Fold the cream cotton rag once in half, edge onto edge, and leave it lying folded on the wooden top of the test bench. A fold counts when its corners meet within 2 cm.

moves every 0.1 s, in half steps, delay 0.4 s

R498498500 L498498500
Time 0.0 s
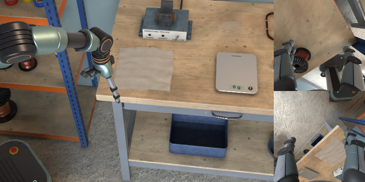C551 R456802498500600500440500580126t500425646i512574647m488574647e406700453 L372892637500600500560500420126t500575645i512426647m488426647e309823589

hold
R496500501504500501500
R493502507508502501500
R492506511512506502500
R492510515518508502500
R491512519524508503500
R491512523528510504500
R490512529532512504500
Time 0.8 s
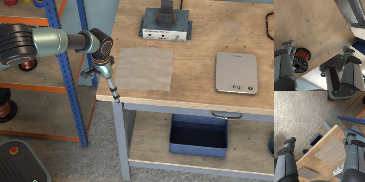C551 R456803499499600504441496581126t500425646i512574647m488574647e406700452 L372892637500600500560500420126t500575645i512426647m488426647e309823589

R491510535536516505500
R493506537540520505500
R495502538542522506500
R497500538546524506500
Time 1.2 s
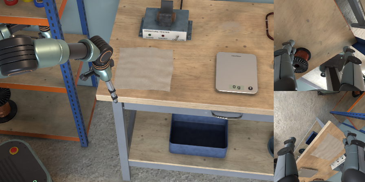C551 R454806505497597522447480583126t500425646i512574647m488574647e408704446 L372892637500600500560500420126t500575645i512426647m488426647e309823589

R499496538546528506500
R503490535545530508500
R508486531547532509500
R513486526545536508500
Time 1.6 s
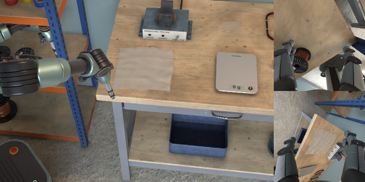C551 R454807514499586551461453579126t500425646i512574647m488574647e409713435 L372892637500600500560500420126t500575645i512426647m488426647e309823589

R513484522545540512500
R516484514542540514500
R517488508542540514500
R518490502538540515500
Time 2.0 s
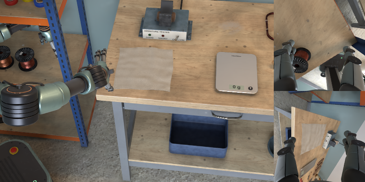C551 R456805522510564577483425564126t500425646i512574647m488574647e408728423 L372892637500600500560500420126t500575645i512426647m488426647e309823589

R516494498536540519500
R515500492533540521500
R512506489529538522500
R508512489527536524500e469584492
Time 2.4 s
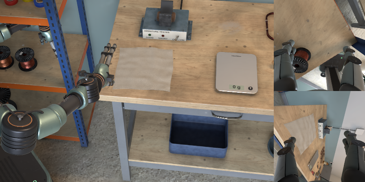C551 R461802525529540587508408539126t500425646i512574647m488574647e404746413 L372892637500600500560500420126t500575645i512426647m488426647e309823589

R501516490525534526500e466586497
R499518490521530525500
R495520491517526523500
R493522493517524523500
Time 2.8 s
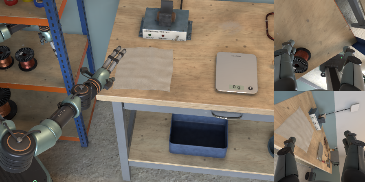C551 R466803524550525583531406510126t500425646i512574647m488574647e399764409 L372892637500600500560500420126t500575645i512426647m488426647e309823589

R489522494515522522500
R488520496511518522500
R488516498509514519500
R486514500508510515500
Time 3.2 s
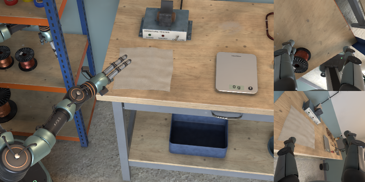C551 R466808522563524574550415485126t500425646i512574647m488574647e390785410 L372892637500600500560500420126t500575645i512426647m488426647e309823589

R488512500506508513500
R490508499505506509500
R492504499503504505500
hold
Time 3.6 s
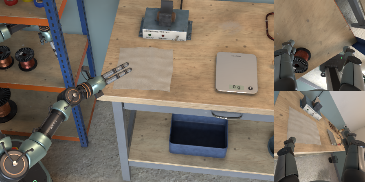C551 R464813521567528569559423473126t500425646i512574647m488574647e387792412 L372892637500600500560500420126t500575645i512426647m488426647e309823589

R496498499500500502500
hold
hold
hold
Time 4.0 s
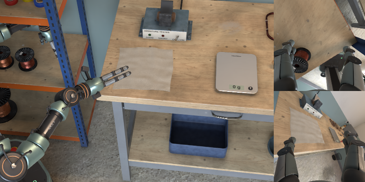C551 R463815521568529567562428469126t500425646i512574647m488574647e384796413 L372892637500600500560500420126t500575645i512426647m488426647e309823589

hold
R496496499
R494494499
hold
R496496497
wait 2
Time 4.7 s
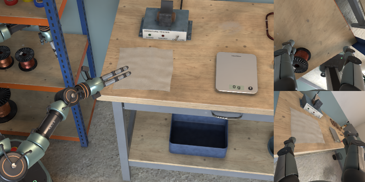C551 R463815522568530567562428469126t500425646i512574647m488574647e384796413 L372892637500600500560500420126t500575645i512426647m488426647e309823589

R502502512493504509500t500507500i500494500m500494500
R504508527483504518500t500512500i500488500m500488500
R501510538479502523500t500511500i500489500m500489500
R498512540476502527500t500509499i500490499m500490499
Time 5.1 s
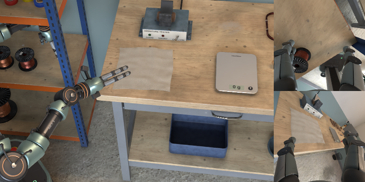C551 R463814521568530567562428469126t500425646i512574647m488574647e385795412 L372892637500600500560500420126t500575645i512426647m488426647e309823589

R498512542476502527500t500507500i500489500m500489500
R500512540476504527500t500506500i500489500m500489500
R500512540476504527500t500506500i500488500m500488500
R500514540476504527500t500506500i500489500m500489500
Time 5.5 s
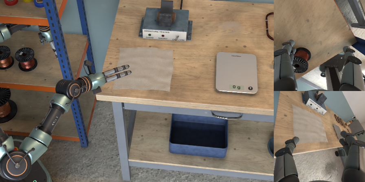C551 R464817526566544561569433474110t500436646i512563647m488563647e384809425 L372892637500600500560500420126t500575645i512426647m488426647e309823589

R503514539476504527500t500507500i500489500m500489500
R503514539478504527500t500508500i500490500m500490500
R502514541478504527500t500509500i500495500m500495500
R503514539476504527500t500509500i500496500m500496500
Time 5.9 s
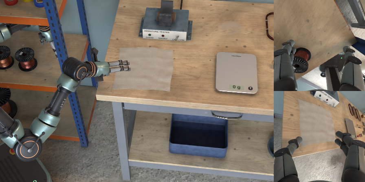C551 R464820535555566551582445483089t500444646i512550647m488550647e386822454 L372892637500600500560500420126t500575645i512426647m488426647e309823589

R502512541476504527500t500509500
R503512539476504525500t500501499i500495499m500495499
R503514539476504525500t500512498i500488498m500488498
R503514539478504525500t500503500i500498500m500498500
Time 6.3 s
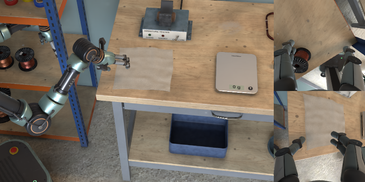C551 R465824544541583537591460489068t500453646i512538647m488538647e390821480 L372892637500600500560500420126t500575645i512426647m488426647e309823589

R505514539478504525500i500504501m500504501
R509516540478504525500i500506501m500506501
R514524532481504522500
R521530521486502516500
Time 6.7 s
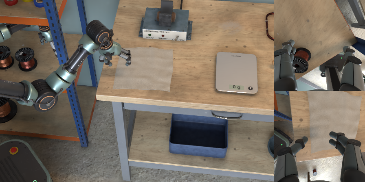C551 R465828552523595520597478492054t500461645i512533646m488533646e395811500 L372892637500600500560500420126t500575645i512426647m488426647e309823589

R523530507493502509500
R523526497
R515518496
R505506497
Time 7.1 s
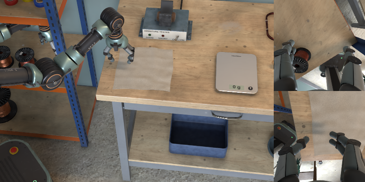C551 R467832561505600504600495491055t500463646i512535647m488535647e403795512 L372892637500600500560500420126t500575645i512426647m488426647e309823589

hold
hold
R498506500
R498514500
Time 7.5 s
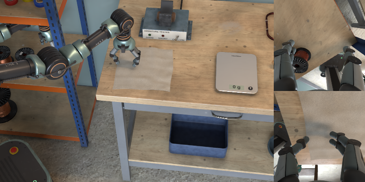C551 R472838562501600500600499491056t500463646i512536647m488536647e407786514 L372892637500600500560500420126t500575645i512426647m488426647e309823589

R498518498
R498518498
R498518498
R498516500
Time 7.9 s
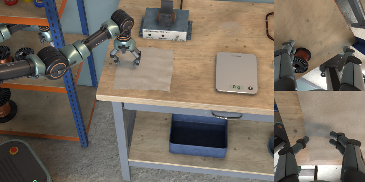C551 R472839562501600500600499491056t500463646i512536647m488536647e407786514 L372892637500600500560500420126t500575645i512426647m488426647e309823589

hold
R496518497
Ri500501500m500501500 L502500500
hold
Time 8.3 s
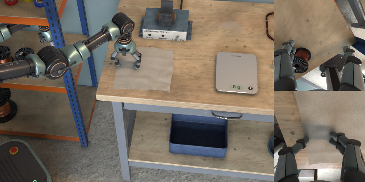C551 R473843562501600500600499491056t500463645i512536647m488536647e408785514 L372892637500600500560500420126t500575645i512426647m488426647e309823589

R496516497
R496512497
R496508497
R496506497
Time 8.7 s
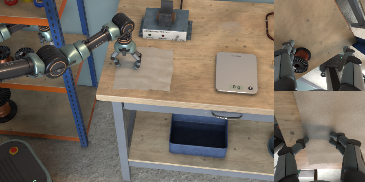C551 R473843562501600501600499491056t500463645i512535646m488535646e408784514 L372892637500600500560500420126t500575645i512426647m488426647e309823589

hold
Rm500502501
R496506499i500502501
hold
hold
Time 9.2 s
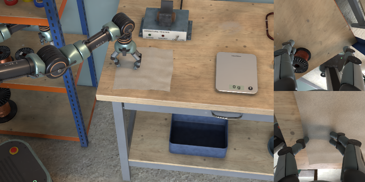C551 R473843562501600500600499491056t500463645i512536646m488536646e408784514 L372892637500600500560500420126t500575645i512426647m488426647e309823589

Rt500504500i500496500m500496500
Rt500505500i500495500m500495500
Ri500495500m500495500
Rt500505500i500494500m500495500
Rt500505500i500494500m500495500
Rt500505500i500494500m500494500
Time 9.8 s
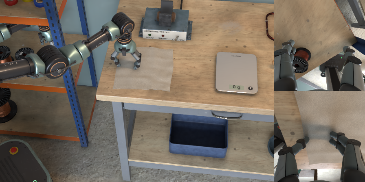C551 R473843562501600500600499491054t500464645i512535647m488535647e408785514 L372892637500600500560500420126t500575645i512426647m488426647e309823589

Rt500505500i500494500m500494500
Rt500505500i500494500m500494500
Rt500505500i500494500m500494500
Rt500505500i500494500m500494500
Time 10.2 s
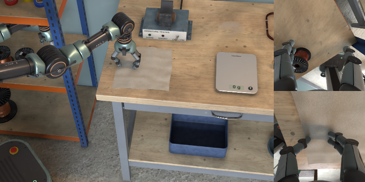C551 R473843562501600501600499491045t500468645i512530647m488530647e408785514 L372892637500600500560500420126t500575645i512426647m488426647e309823589

R497508495t500505500i500494500m500494500
Rt500505500i500494500m500494500
Rt500505500i500494500m500494500
Rt500505500i500494500m500494500
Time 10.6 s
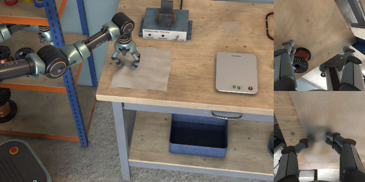C551 R473843562501600501600499491035t500472645i512524647m488524647e408785514 L372892637500600500560500420126t500575645i512426647m488426647e309823589

Rt500505500i500493499m500494499
Rt500505500i500493499m500494499
Rt500505500i500494500m500494500
Rt500505500i500495500
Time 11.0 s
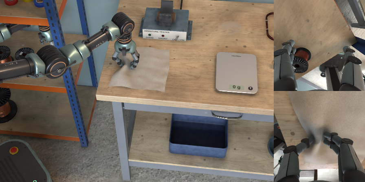C551 R473843562501600501600499491025t500476645i512518647m488518647e408785514 L372892637500600500560500420126t500575645i512426647m488426647e309823589

Rt500505500i500495500m500495500
Rt500505500i500494500m500494500
Rt500505500i500494500m500494500
Rt500505500i500494500m500494500
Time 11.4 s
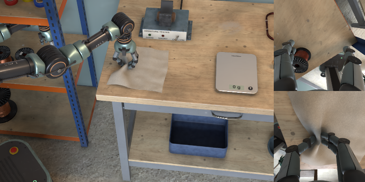C551 R473843562501600501600499491013t500481645i512512647m488512647e408785514 L372892637500600500560500420126t500575645i512426647m488426647e309823589

Rt500505500i500494499m500494499
Rt500505500m500495499
Rt500502499i500497499m500498499
Rt500506497i500494497m500495498
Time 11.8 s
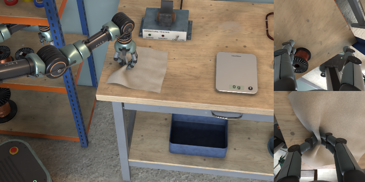C551 R473843562501600501600499491003t500487645i512506647m488506647e408785514 L372892637500600500560500420126t500575645i512426647m488426647e309823589

Rt500506497i500493497
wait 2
R495492495t500510497i500492497m500493497
R495474495499500504500t500513495i500489495m500490496
R497450495499500504500t500513494m500490495
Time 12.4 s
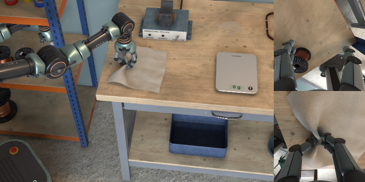C551 R473843562501600501600499491000t500488645i512504647m488503646e408785514 L372892637500600500560500420126t500575645i512426647m488426647e309823589

R497432495499500504500i500489495
R497422495501500506500
R496418497501500506500
R496418497501500506500i500489495
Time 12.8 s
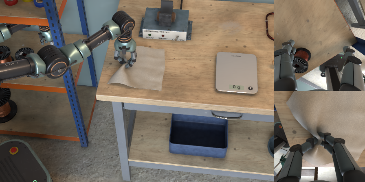C551 R473838562499600500600501491000t500490645i512503647m488502646e408784514 L372892637500600500560500420126t500575645i512426647m488426647e309823589

R494416497499500506500
R495418495499500506500
R494418497
R494424497501500504500
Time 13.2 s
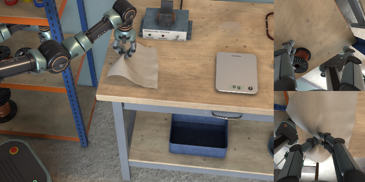C551 R472823562496600501599504491000t500490645i512503647m488502646e410778515 L372892637500600500560500420126t500575645i512426647m488426647e309823589

R494432499
R496448497499500504500
R494462497
R494480497
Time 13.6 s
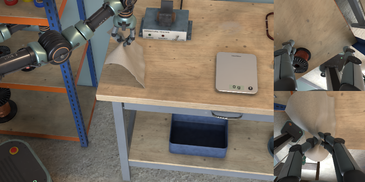C551 R472805561492600501599508491000t500490645i512503647m488502646e413768516 L372892637500600500560500420126t500575645i512426647m488426647e309823589

hold
hold
hold
hold
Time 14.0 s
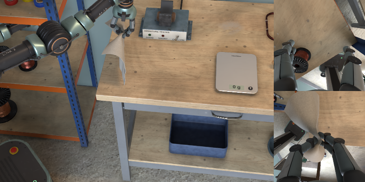C551 R472795562490599501599510491000t500490645i512503647m488502646e414757517 L372892637500600500560500420126t500575645i512426647m488426647e309823589

R495498495
R495500495
hold
hold
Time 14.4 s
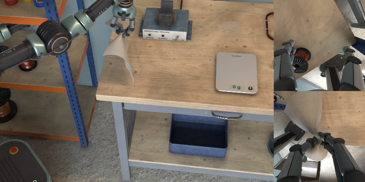C551 R472795562490599501599510491000t500490645i512503647m488502646e414757517 L372892637500600500560500420126t500575645i512426647m488426647e309823589

hold
hold
hold
hold
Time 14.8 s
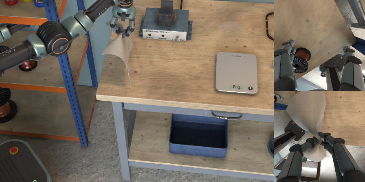C551 R472795561490599501599510491000t500490645i512503647m488502646e414757517 L372892637500600500560500420126t500575645i512426647m488426647e309823589

hold
R507510495499500492500
R521522495500500486500
R535536495499500480500
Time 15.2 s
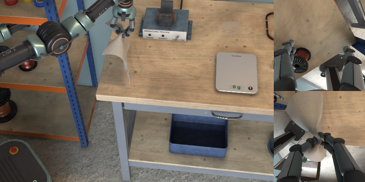C551 R472795561490599501599510491000t500490645i512503647m488502646e414757517 L372892637500600500560500420126t500575645i512426647m488426647e309823589

R546544492498500471500
R546552492496500467500
R545558494497500465500
R539558495499500465500
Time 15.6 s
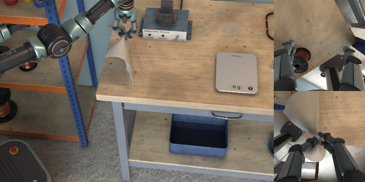C551 R476799561497600501600503491000t500490645i512503647m488502646e414760516 L372892637500600500560500420126t500575645i512426647m488426647e309823589

R529562494498500467500
R507566495497500477500
R488564500499500490500
R480554501501500496500
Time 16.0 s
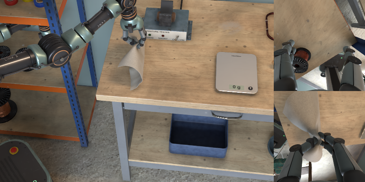C551 R487811560521598498597479491000t500490645i512503647m488502646e412772516 L372892637500600500560500420126t500575645i512426647m488426647e309823589

R482536500
R488518498
hold
hold
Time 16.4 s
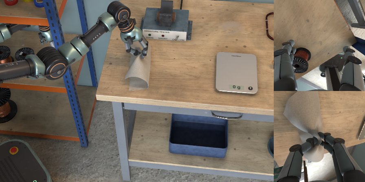C551 R488826560534594497594466491000t500490645i512503647m488502646e407786515 L372892637500600500560500420126t500575645i512426647m488426647e309823589

hold
hold
R498496498
R500496498
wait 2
R498496500
hold
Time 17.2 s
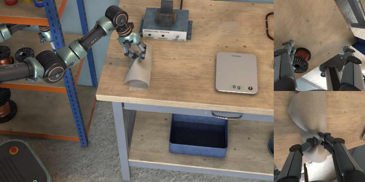C551 R487829560534594497594466491000t500490645i512503647m488502646e404791514 L372892637500600500560500420126t500575645i512426647m488426647e309823589

R496504497
R495518495
R493528495
R491532495
R491530495
R493530493
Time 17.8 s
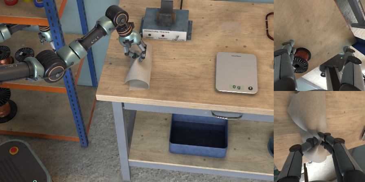C551 R487829560534594497594466491000t500490645i512503647m488502646e405790514 L372892637500600500560500420126t500575645i512426647m488426647e309823589

R495522495
R497508495
R496500497
hold
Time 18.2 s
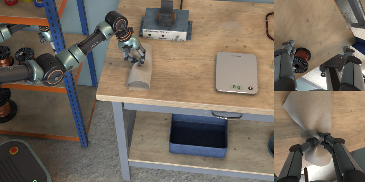C551 R486836559534594497594466491000t500490645i512503647m488502646e403794513 L372892637500600500560500420126t500575645i512426647m488426647e309823589

hold
R497498506500514500500
R498498512500526500500
R499496510500518498500
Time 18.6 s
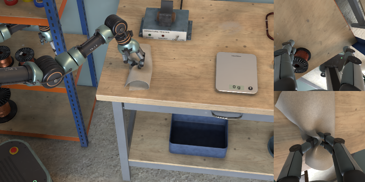C551 R485839559534594497594466491000t500490645i512503647m488502646e402796512 L372892637500600500560500420126t500575645i512426647m488426647e309823589

hold
R496498497500500500500
hold
hold
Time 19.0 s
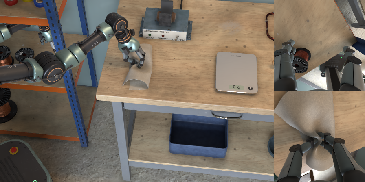C551 R485839560534594493592465480000t500490645i512503647m488502646e403792515 L372892637500600500560500420126t500575645i512426647m488426647e309823589

Ri500490495m500491496
Rt500504497i500499498m500500498
Rt500488500i500517500m500518501
Rt500478501i500523500m500527501
Rt500477501i500526500m500527500
Ri500519500m500518500
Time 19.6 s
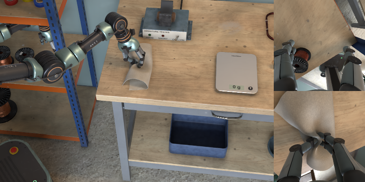C551 R485839560534594493592466480000t500490645i512503647m488502646e403792515 L372892637500600500560500420126t500575645i512426647m488426647e309823589

Rt500494500
Ri500505500
R498496500m500501500
R498482500
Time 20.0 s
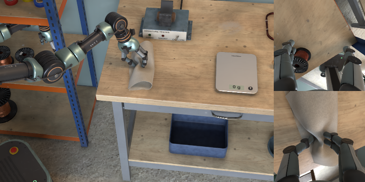C551 R485839560534594493592466480035t500471646i512523647m488524647e403792515 L372892637500600500560500420126t500575645i512426647m488426647e309823589

R498466500
R496454499
R494448503
R492444517
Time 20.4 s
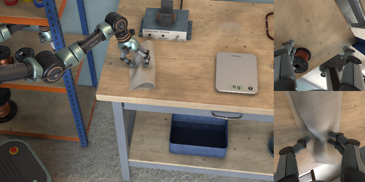C551 R485839560534594493592466480051t500465646i512533646m488533647e403792515 L372892637500600500560500420126t500575645i512426647m488426647e309823589

R488442531
R484434544
R481432552
R479432550
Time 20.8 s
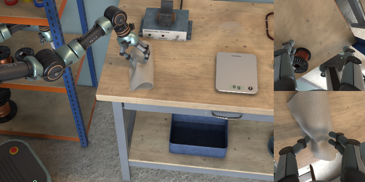C551 R485831561534594493592466480051t500465646i512533646m488533647e403790516 L372892637500600500560500420126t500575645i512426647m488426647e309823589

R480440544
R485454532
R491468521
R495484507
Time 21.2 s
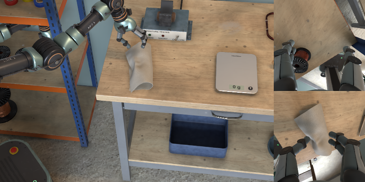C551 R482817570534594493592466480051t500465646i512533646m488533647e404779522 L372892637500600500560500420126t500575645i512426647m488426647e309823589

hold
R496498497
hold
hold
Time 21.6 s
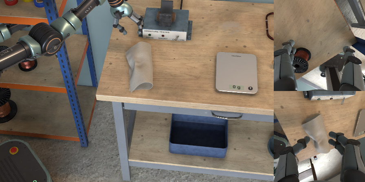C551 R480807578534594493592465480051t500465646i512533646m488533647e404767527 L372892637500600500560500420126t500575645i512426647m488426647e309823589

hold
R497498495
R497508495502498498500
R493524491505490493500
R489544488506482487500
R488558486508478483500
R488562484510474483500
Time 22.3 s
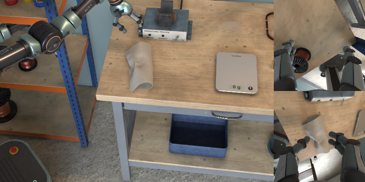C551 R479807579534594493592466480051t500465646i512533646m488533647e404766527 L372892637500600500560500420126t500575645i512426647m488426647e309823589

R488560484510474483500
R491556489508480485500
R499546496503490490500
R502538500
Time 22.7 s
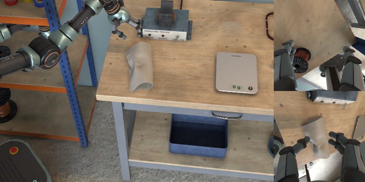C551 R478816577542591502590459489051t500465646i512533646m488533647e398787524 L372892637500600500560500420126t500575645i512426647m488426647e309823589

R504538503
R508530503
R512516504502500500500
R515504506
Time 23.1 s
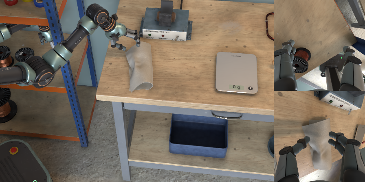C551 R477828575550586513586450499051t500465646i512533646m488533647e391802518 L372892637500600500560500420126t500575645i512426647m488426647e309823589

R517500508
R517498508
R517496508
R517496508
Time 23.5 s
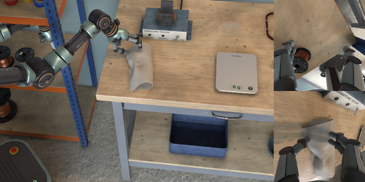C551 R479835577550586513586450499051t500465646i512533646m488533647e391802517 L372892637500600500560500420126t500575645i512426647m488426647e309823589

R517496508
R517498508
R517498508
R511498508
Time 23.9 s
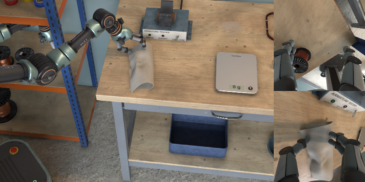C551 R484835579550586514586450499051t500465646i512533646m488533647e396796519 L372892637500600500560500420126t500575645i512426647m488426647e309823589

R504496503
hold
hold
hold
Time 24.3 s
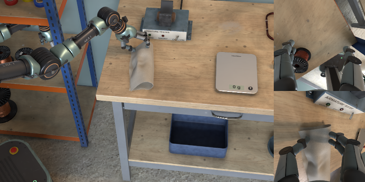C551 R487835581550586514587450499051t500465646i512533646m488533647e399791520 L372892637500600500560500420126t500575645i512426647m488426647e309823589

R492482497
R488466496
R484454498500500502500
R482450496497502504500
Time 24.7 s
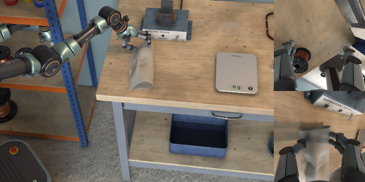C551 R488835582550586514586450499051t500465646i512533646m488533647e400790520 L372892637500600500560500420126t500575645i512426647m488426647e309823589

R479440489493508509500
R476432483490512515500
R476426481490514517500
R477432479488514516500
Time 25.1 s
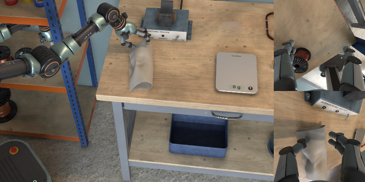C551 R486829582549586514587450499051t500465646i512533646m488533647e399791521 L372892637500600500560500420126t500575645i512426647m488426647e309823589

R480446481490512515500
R486460486492510511500
R493480491
hold
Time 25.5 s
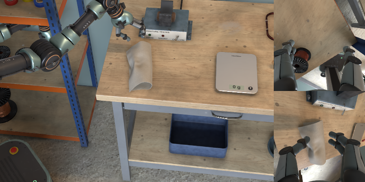C551 R482815579542591505591458495051t500465646i512533646m488533647e401783524 L372892637500600500560500420126t500575645i512426647m488426647e309823589

hold
hold
hold
R496518497507494495500
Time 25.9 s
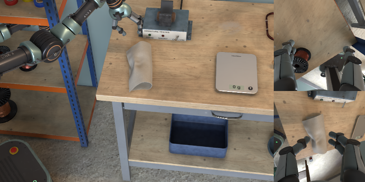C551 R479807576535594497593465491051t500465646i512533646m488533647e403775525 L372892637500600500560500420126t500575645i512426647m488426647e309823589

R495538495514488490500
R493554493520484487500
R493560493523482483500
R491564493523480481500
R493558495521482483500
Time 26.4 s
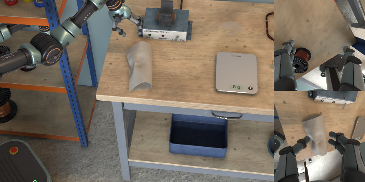C551 R479810576537593501593463493051t500465646i512533646m488533647e402779525 L372892637500600500560500420126t500575645i512426647m488426647e309823589

R496552497514488490500
R502544500507494495500
R504538503
R506536503
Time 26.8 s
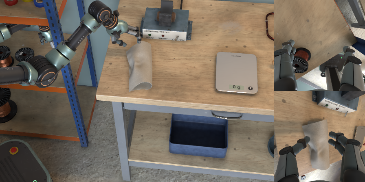C551 R478823575547586521588453498051t500465646i512533646m488533647e394800517 L372892637500600500560500420126t500575645i512426647m488426647e309823589

R511522506
R519508509
R523500511
R523498511
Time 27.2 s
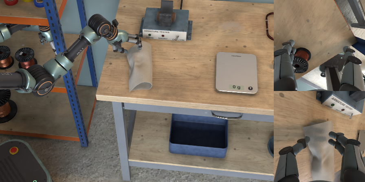C551 R478833576549583527586450500051t500465646i512533646m488533647e391807512 L372892637500600500560500420126t500575645i512426647m488426647e309823589

R523496511
R521496511
R521496511
R523496511
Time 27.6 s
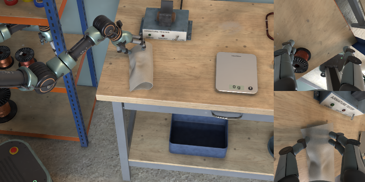C551 R483835578549583527586450500051t500465646i512533646m488533647e393804513 L372892637500600500560500420126t500575645i512426647m488426647e309823589

R523498511
R521498511
R520496513
R517496510
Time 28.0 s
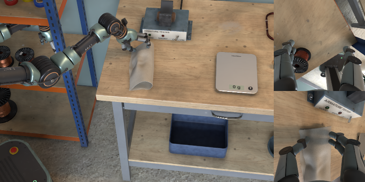C551 R488835581548583527586450500051t500465646i512533646m488533647e398798515 L372892637500600500560500420126t500575645i512426647m488426647e309823589

R510496503
hold
hold
R496498497
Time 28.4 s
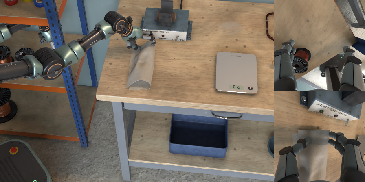C551 R493835584548583527586450500051t500465646i512533646m488533647e403790517 L372892637500600500560500420126t500575645i512426647m488426647e309823589

hold
R496496497
R491490495
R481482491
R477478489
R478478487
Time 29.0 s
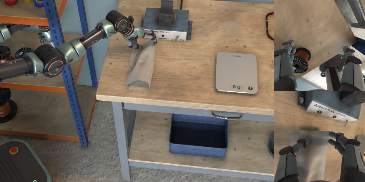C551 R494835585549583527586450500051t500465646i512533646m488533647e404787518 L372892637500600500560500420126t500575645i512426647m488426647e309823589

R480478487
R479476489500502502500
R479468489495506505500
R479458489489510509500
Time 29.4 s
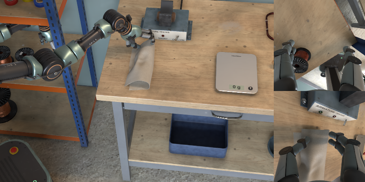C551 R492832583549583527586450500051t500465646i512533646m488533647e402792517 L372892637500600500560500420126t500575645i512426647m488426647e309823589

R476444487484512512500
R472436484480516515500
R472432484478518515500
R476438485480516515500
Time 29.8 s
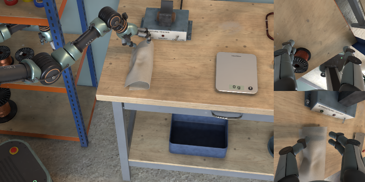C551 R487827581548584525587451499051t500465646i512533646m488533647e399795516 L372892637500600500560500420126t500575645i512426647m488426647e309823589

R480450487484514512500
R483462490489510509500
R491482495
R496492497498502502500
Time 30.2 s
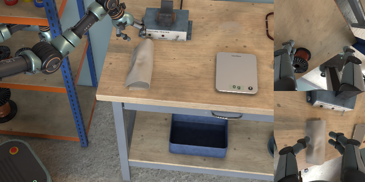C551 R482815578541591508591460495051t500465646i512533646m488533647e401785522 L372892637500600500560500420126t500575645i512426647m488426647e309823589

hold
hold
hold
hold
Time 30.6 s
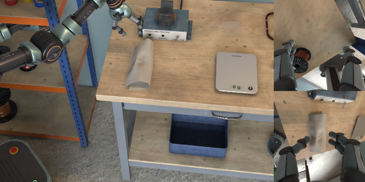C551 R479807576534594497593465491051t500465646i512533646m488533647e403775525 L372892637500600500560500420126t500575645i512426647m488426647e309823589

hold
R497500495
hold
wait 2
R498504484500500498500
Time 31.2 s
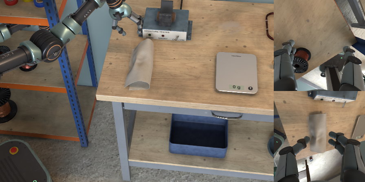C551 R479807576534594497593466491051t500465646i512533646m488533647e403775525 L372892637500600500560500420126t500575645i512426647m488426647e309823589

R495514465501500494500
R494528445499500492500
R491534432499500490500
R490538426499500490500
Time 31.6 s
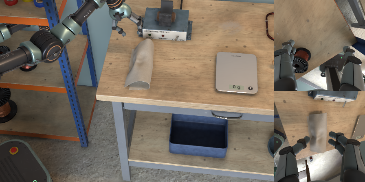C551 R479807576534594497593465491051t500465646i512533646m488533647e402777525 L372892637500600500560500420126t500575645i512426647m488426647e309823589

R489540422498500488500
R491538422498500488500
R490536428497500490500
R492536440497500492500
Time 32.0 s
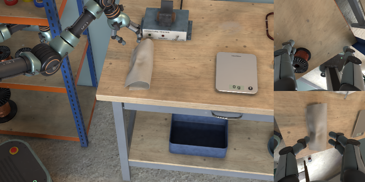C551 R478813566540592497591460491051t500465646i512533646m488533647e399791520 L372892637500600500560500420126t500575645i512426647m488426647e309823589

R496534459499500494500
R501534478
R503534492
R503538496
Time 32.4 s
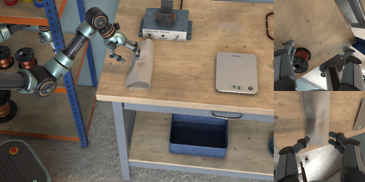C551 R476821549547588496588452492051t500465646i512533646m488533647e393808509 L372892637500600500560500420126t500575645i512426647m488426647e309823589

R505536495
R511524491
R516512488
R518504488
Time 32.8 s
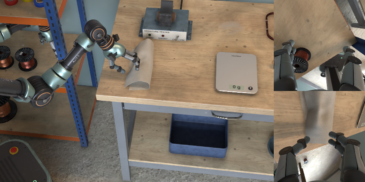C551 R476829543550587496586450492051t500465646i512533646m488533647e390814503 L372892637500600500560500420126t500575645i512426647m488426647e309823589

R520500487
R522496487
R522496487
R522496485
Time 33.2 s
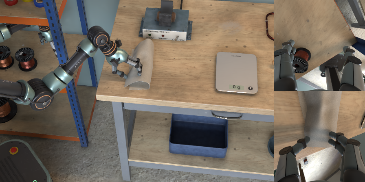C551 R479835542550587495586450492051t500465646i512533646m488533647e390814501 L372892637500600500560500420126t500575645i512426647m488426647e309823589

R520498487
R520498487
R520498489
R511498493
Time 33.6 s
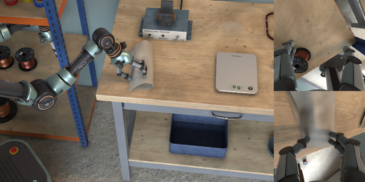C551 R484835539550587495586450492051t500465646i512533646m488533647e394813498 L372892637500600500560500420126t500575645i512426647m488426647e309823589

hold
hold
hold
hold
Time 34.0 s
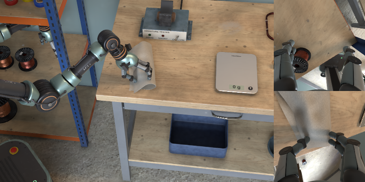C551 R489835537550587495586450492051t500465646i512533646m488533647e397811497 L372892637500600500560500420126t500575645i512426647m488426647e309823589

hold
R498496500
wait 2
R498498500
hold
R496496499t500496500i500504500m500504500
R491488505t500488500i500513500m500513500
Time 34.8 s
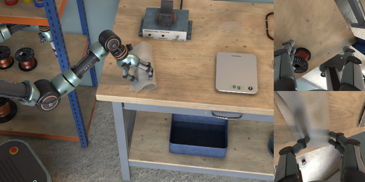C551 R489835537550587495586450492051t500465646i512533646m488533647e398811496 L372892637500600500560500420126t500575645i512426647m488426647e309823589

R485480508t500480500i500520500m500521500
R482476512t500475500i500525500m500525500
R480476513t500474499i500522500m500527499
R480476513498492500500t500478499i500517500m500521499
R482478514494484501500t500487499i500513499m500513499
R480486515490478503500i500509500
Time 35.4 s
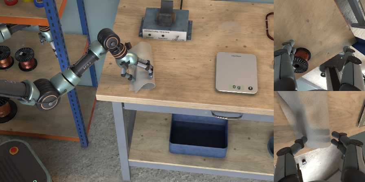C551 R488833537550587495586450492073t500454646i512544647m488544647e397811497 L372892637500600500560500420126t500575645i512426647m488426647e309823589

R481488518487470504500t500499500
R482490516487468504500i500501500
R481490518487468504500
R481492518487466504500
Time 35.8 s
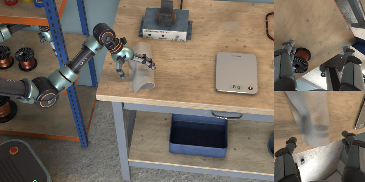C551 R484829541550587496587450498126t500426645i512569647m488573646e396811500 L372892637500600500560500420126t500575645i512426647m488426647e309823589

R483490518487466504500
R484490516485468504500
R482490516485470504500
R482492516487468504500
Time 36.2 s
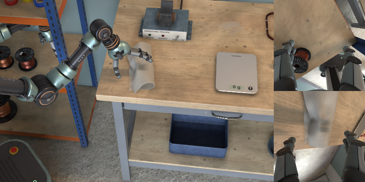C551 R480827545548588499586454523126t500425645i512574647m488574646e394810503 L372892637500600500560500420126t500575645i512426647m488426647e309823589

R484494516487468504500
R486498512487468504500
R486502512487468504500
R486504510487468504500
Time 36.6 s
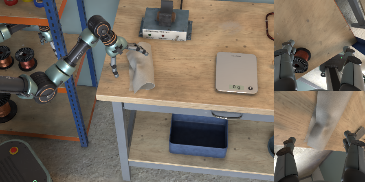C551 R477826549545589501578460548126t500425645i512574647m488574646e394809505 L372892637500600500560500420126t500575645i512426647m488426647e309823589

R486506510487468504500
R486508510487468504500
R486508510487468504500
R489506509487468504500
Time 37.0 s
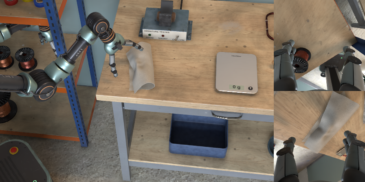C551 R474826552541591503565468569126t500425645i512574647m488574646e393809507 L372892637500600500560500420126t500575645i512426647m488426647e309823589

R489506509487468504500
R488506511487468504500
R486508510487468504500
R486508510485468504500
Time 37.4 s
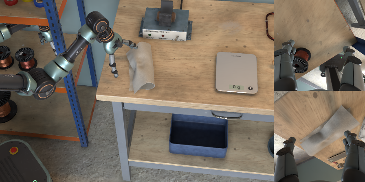C551 R471828555537593503544480588126t500425645i512574647m488574646e392808509 L372892637500600500560500420126t500575645i512426647m488426647e309823589

R487508508485468504500
R489506509487470504500
R489504509489472505500
R493502505494482503500
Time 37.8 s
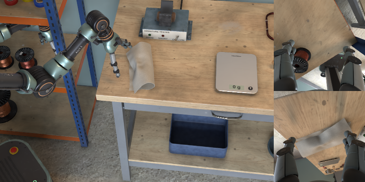C551 R468829557533594503524489596126t500425645i512574647m488574646e392807511 L372892637500600500560500420126t500575645i512426647m488426647e309823589

hold
hold
hold
hold
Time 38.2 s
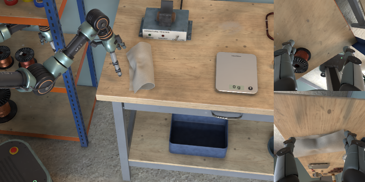C551 R466831559530595500502499600126t500425645i512574647m488574646e391806513 L372892637500600500560500420126t500575645i512426647m488426647e309823589

R501510490500502500500
R506522483500504500500
R509530477500504500500
R511528479500504500500
R512524484500504500500
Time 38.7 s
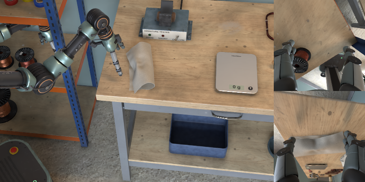C551 R466832560529596500499500600126t500425645i512574647m488574646e391806513 L372892637500600500560500420126t500575645i512426647m488426647e309823589

R513516492
R516506500500502498500
R519500507
R519498511
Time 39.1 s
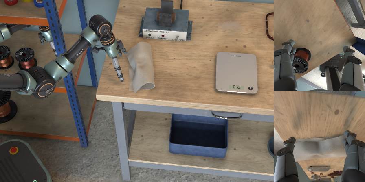C551 R468838556529596499502500600126t500425645i512574647m488574646e392808510 L372892637500600500560500420126t500575645i512426647m488426647e309823589

R517496510
R517496508
R519496509
R517498508
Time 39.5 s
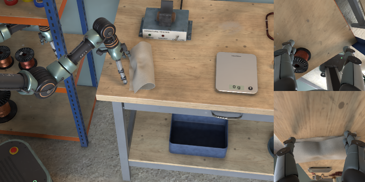C551 R472840556530596499503500600126t500425645i512574647m488574646e394806509 L372892637500600500560500420126t500575645i512426647m488426647e309823589

R517498508
R517498508
R517496508
R509496505
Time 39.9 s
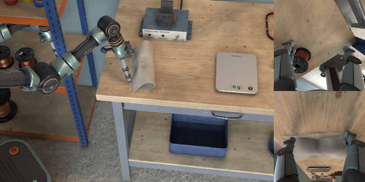C551 R476840558529596499503501600126t500425645i512574647m488574646e398802511 L372892637500600500560500420126t500575645i512426647m488426647e309823589

hold
hold
hold
R488496500
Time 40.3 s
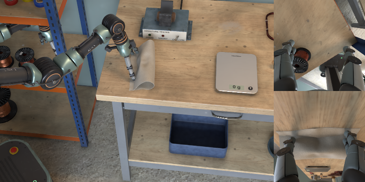C551 R481840560529596499503500600126t500425645i512574647m488574646e401797513 L372892637500600500560500420126t500575645i512426647m488426647e309823589

R478492501
R474490500
R472490500
R474488500
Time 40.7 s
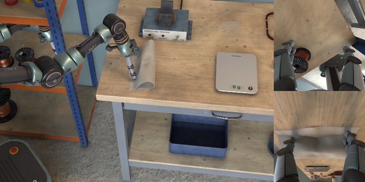C551 R481840560530595499503500600126t500425645i512574647m488574646e401796513 L372892637500600500560500420126t500575645i512426647m488426647e309823589

R476484499
R482468500
R486454500
R488438500
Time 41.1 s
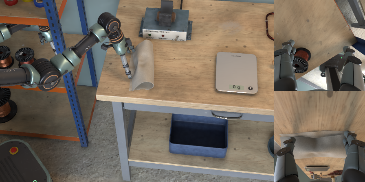C551 R475838561530595499503500600126t500425645i512574647m488574646e398800513 L372892637500600500560500420126t500575645i512426647m488426647e309823589

R488428500
R488422500
R488428500
R490444501
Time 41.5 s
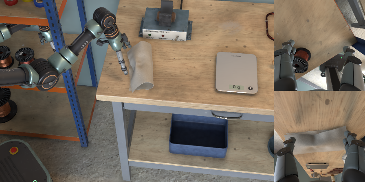C551 R472831561530595499503500600126t500425645i512574647m488574646e396801514 L372892637500600500560500420126t500575645i512426647m488426647e309823589

R492458499
R494478499
hold
hold
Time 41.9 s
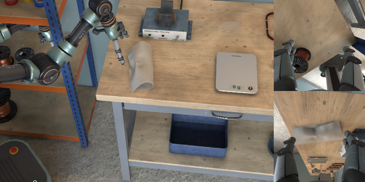C551 R470815562530595499503500600126t500425645i512574647m488574646e397797517 L372892637500600500560500420126t500575645i512426647m488426647e309823589

R500498498
R503498496
R511506495501500496500
R525516493501500494500
R540528491501500490500
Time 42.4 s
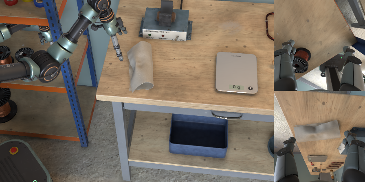C551 R469812562530596499503500600126t500425645i512574647m488574646e398795518 L372892637500600500560500420126t500575645i512426647m488426647e309823589

R550536489504500486500
R556540488502498486500
R556538488502498486500
R552534489502500486500
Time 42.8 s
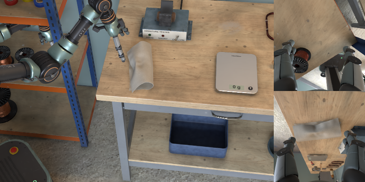C551 R472813561532595499503500600126t500425645i512574647m488574646e399795517 L372892637500600500560500420126t500575645i512426647m488426647e309823589

R546532490502500486500
R531526492
R515522496503500496500
R508520499
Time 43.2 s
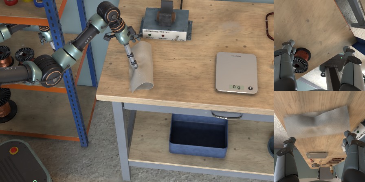C551 R484822559541591501502498600126t500425645i512574647m488574646e401796513 L372892637500600500560500420126t500575645i512426647m488426647e309823589

R504520499500500498500
R506518499500502498500
R508518499
R512514500500504500500
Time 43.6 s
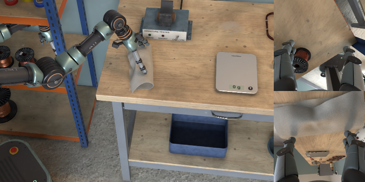C551 R492828558546589502502497600126t500425645i512574647m488574646e403796511 L372892637500600500560500420126t500575645i512426647m488426647e309823589

R514510500500506500500
R516506500502506500500
R516506500502506498500
R514506500502506498500
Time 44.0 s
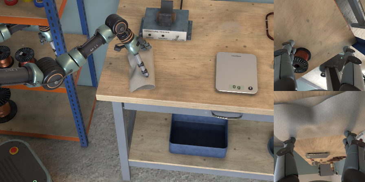C551 R494833558547588501503497600126t500425645i512574647m488574646e403796511 L372892637500600500560500420126t500575645i512426647m488426647e309823589

R512506500500506500500
R508502499500504500500
hold
hold
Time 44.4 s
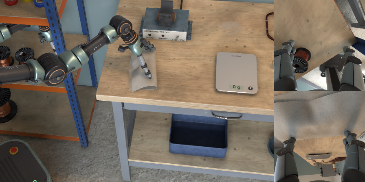C551 R498836558547588500508496600126t500425645i512574647m488574646e406791512 L372892637500600500560500420126t500575645i512426647m488426647e309823589

hold
hold
hold
hold
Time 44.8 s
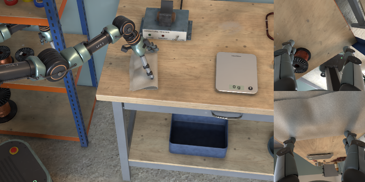C551 R500837559547588499511496599126t500425645i512574647m488574646e408787513 L372892637500600500560500420126t500575645i512426647m488426647e309823589

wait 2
R496502499500504500500
R498508502500508500500
R498510502
R498508502500504500500
R496508499
R496508497
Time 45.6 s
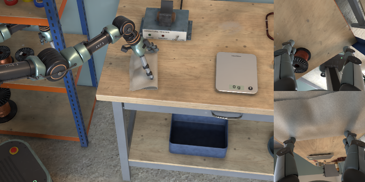C551 R500838559547588498513496599126t500425645i512574647m488574646e408787513 L372892637500600500560500420126t500575645i512426647m488426647e309823589

R497508495
R498508498
hold
hold
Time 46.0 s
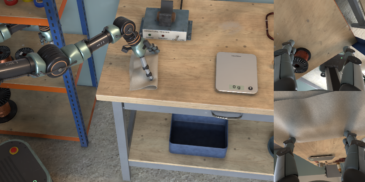C551 R500840559547588496515496599126t500425645i512574647m488574646e408783514 L372892637500600500560500420126t500575645i512426647m488426647e309823589

Ri500501500
R495498495
hold
hold
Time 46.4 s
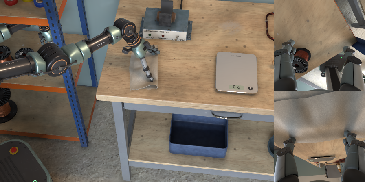C551 R501842559547588496516496599126t500425645i512574647m488574646e409782515 L372892637500600500560500420126t500575645i512426647m488426647e309823589

hold
hold
R496490497
R496484497t500500501
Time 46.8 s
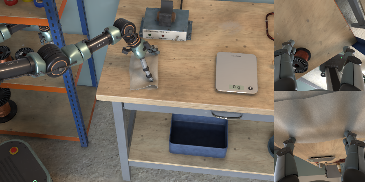C551 R501842559547588496515496599126t500425645i512575647m488574646e409783514 L372892637500600500560500420126t500575645i512426647m488426647e309823589

R496482497i500499500
R496482497
R496482497t500501500
R496482497
R496482497
R496484497
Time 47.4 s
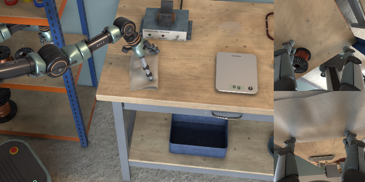C551 R501840559547588496515496599126t500424646i512574647m488574646e408783514 L372892637500600500560500420126t500575645i512426647m488426647e309823589

R496482497
R494480497
R492474497
R490466499
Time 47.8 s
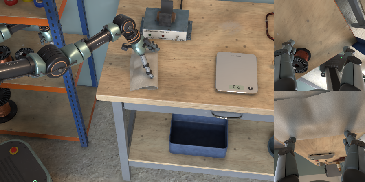C551 R500836559547588496515496599126t500425646i512574647m488574646e408784514 L372892637500600500560500420126t500575645i512426647m488426647e309823589

R484462500
R474460500500498502500
R458458500499494508500
R441458502498492512500
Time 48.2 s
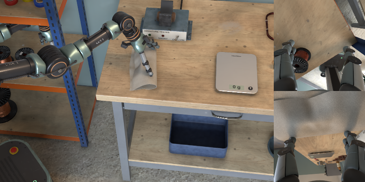C551 R500832559547588496515496599126t500425646i512573647m488574646e408785514 L372892637500600500560500420126t500575645i512426647m488426647e309823589

R429456504498492514500
R427456504498492516500
R431456505498490516500
R437462503498492514500
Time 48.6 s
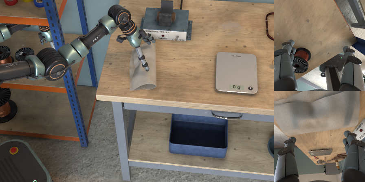C551 R495824560545589497513497599126t500425646i512573647m488574646e406788514 L372892637500600500560500420126t500575645i512426647m488426647e309823589

R451470501499494510500
R465478501499496508500
R482488500
hold
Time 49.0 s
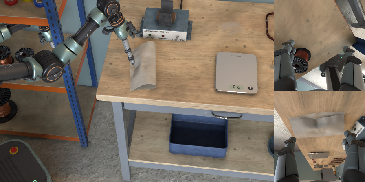C551 R479815561535594499507499600126t500425646i512573647m488574646e402792516 L372892637500600500560500420126t500575645i512426647m488426647e309823589

R498498498
hold
R498498498500498500500
hold
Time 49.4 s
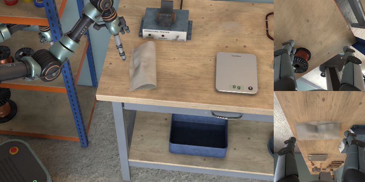C551 R472810562530595499503500600126t500425646i512573647m488574646e400793518 L372892637500600500560500420126t500575645i512426647m488426647e309823589

R498498498500500500500
hold
hold
hold
hold
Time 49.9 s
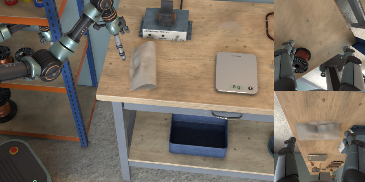C551 R471810561529596499503500600126t500425646i512573647m488574646e400793518 L372892637500600500560500420126t500575645i512426647m488426647e309823589

hold
hold
hold
hold
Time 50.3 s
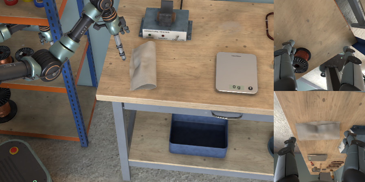C551 R472810561529596499503500600126t500425646i512573647m488574646e400793518 L372892637500600500560500420126t500575645i512426647m488426647e309823589

hold
hold
hold
hold
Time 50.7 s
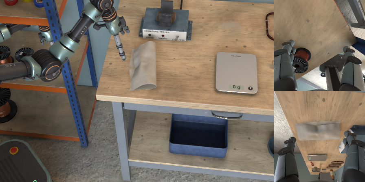C551 R472810561529596499503500600126t500425646i512573647m488574646e400793518 L372892637500600500560500420126t500575645i512426647m488426647e309823589

done
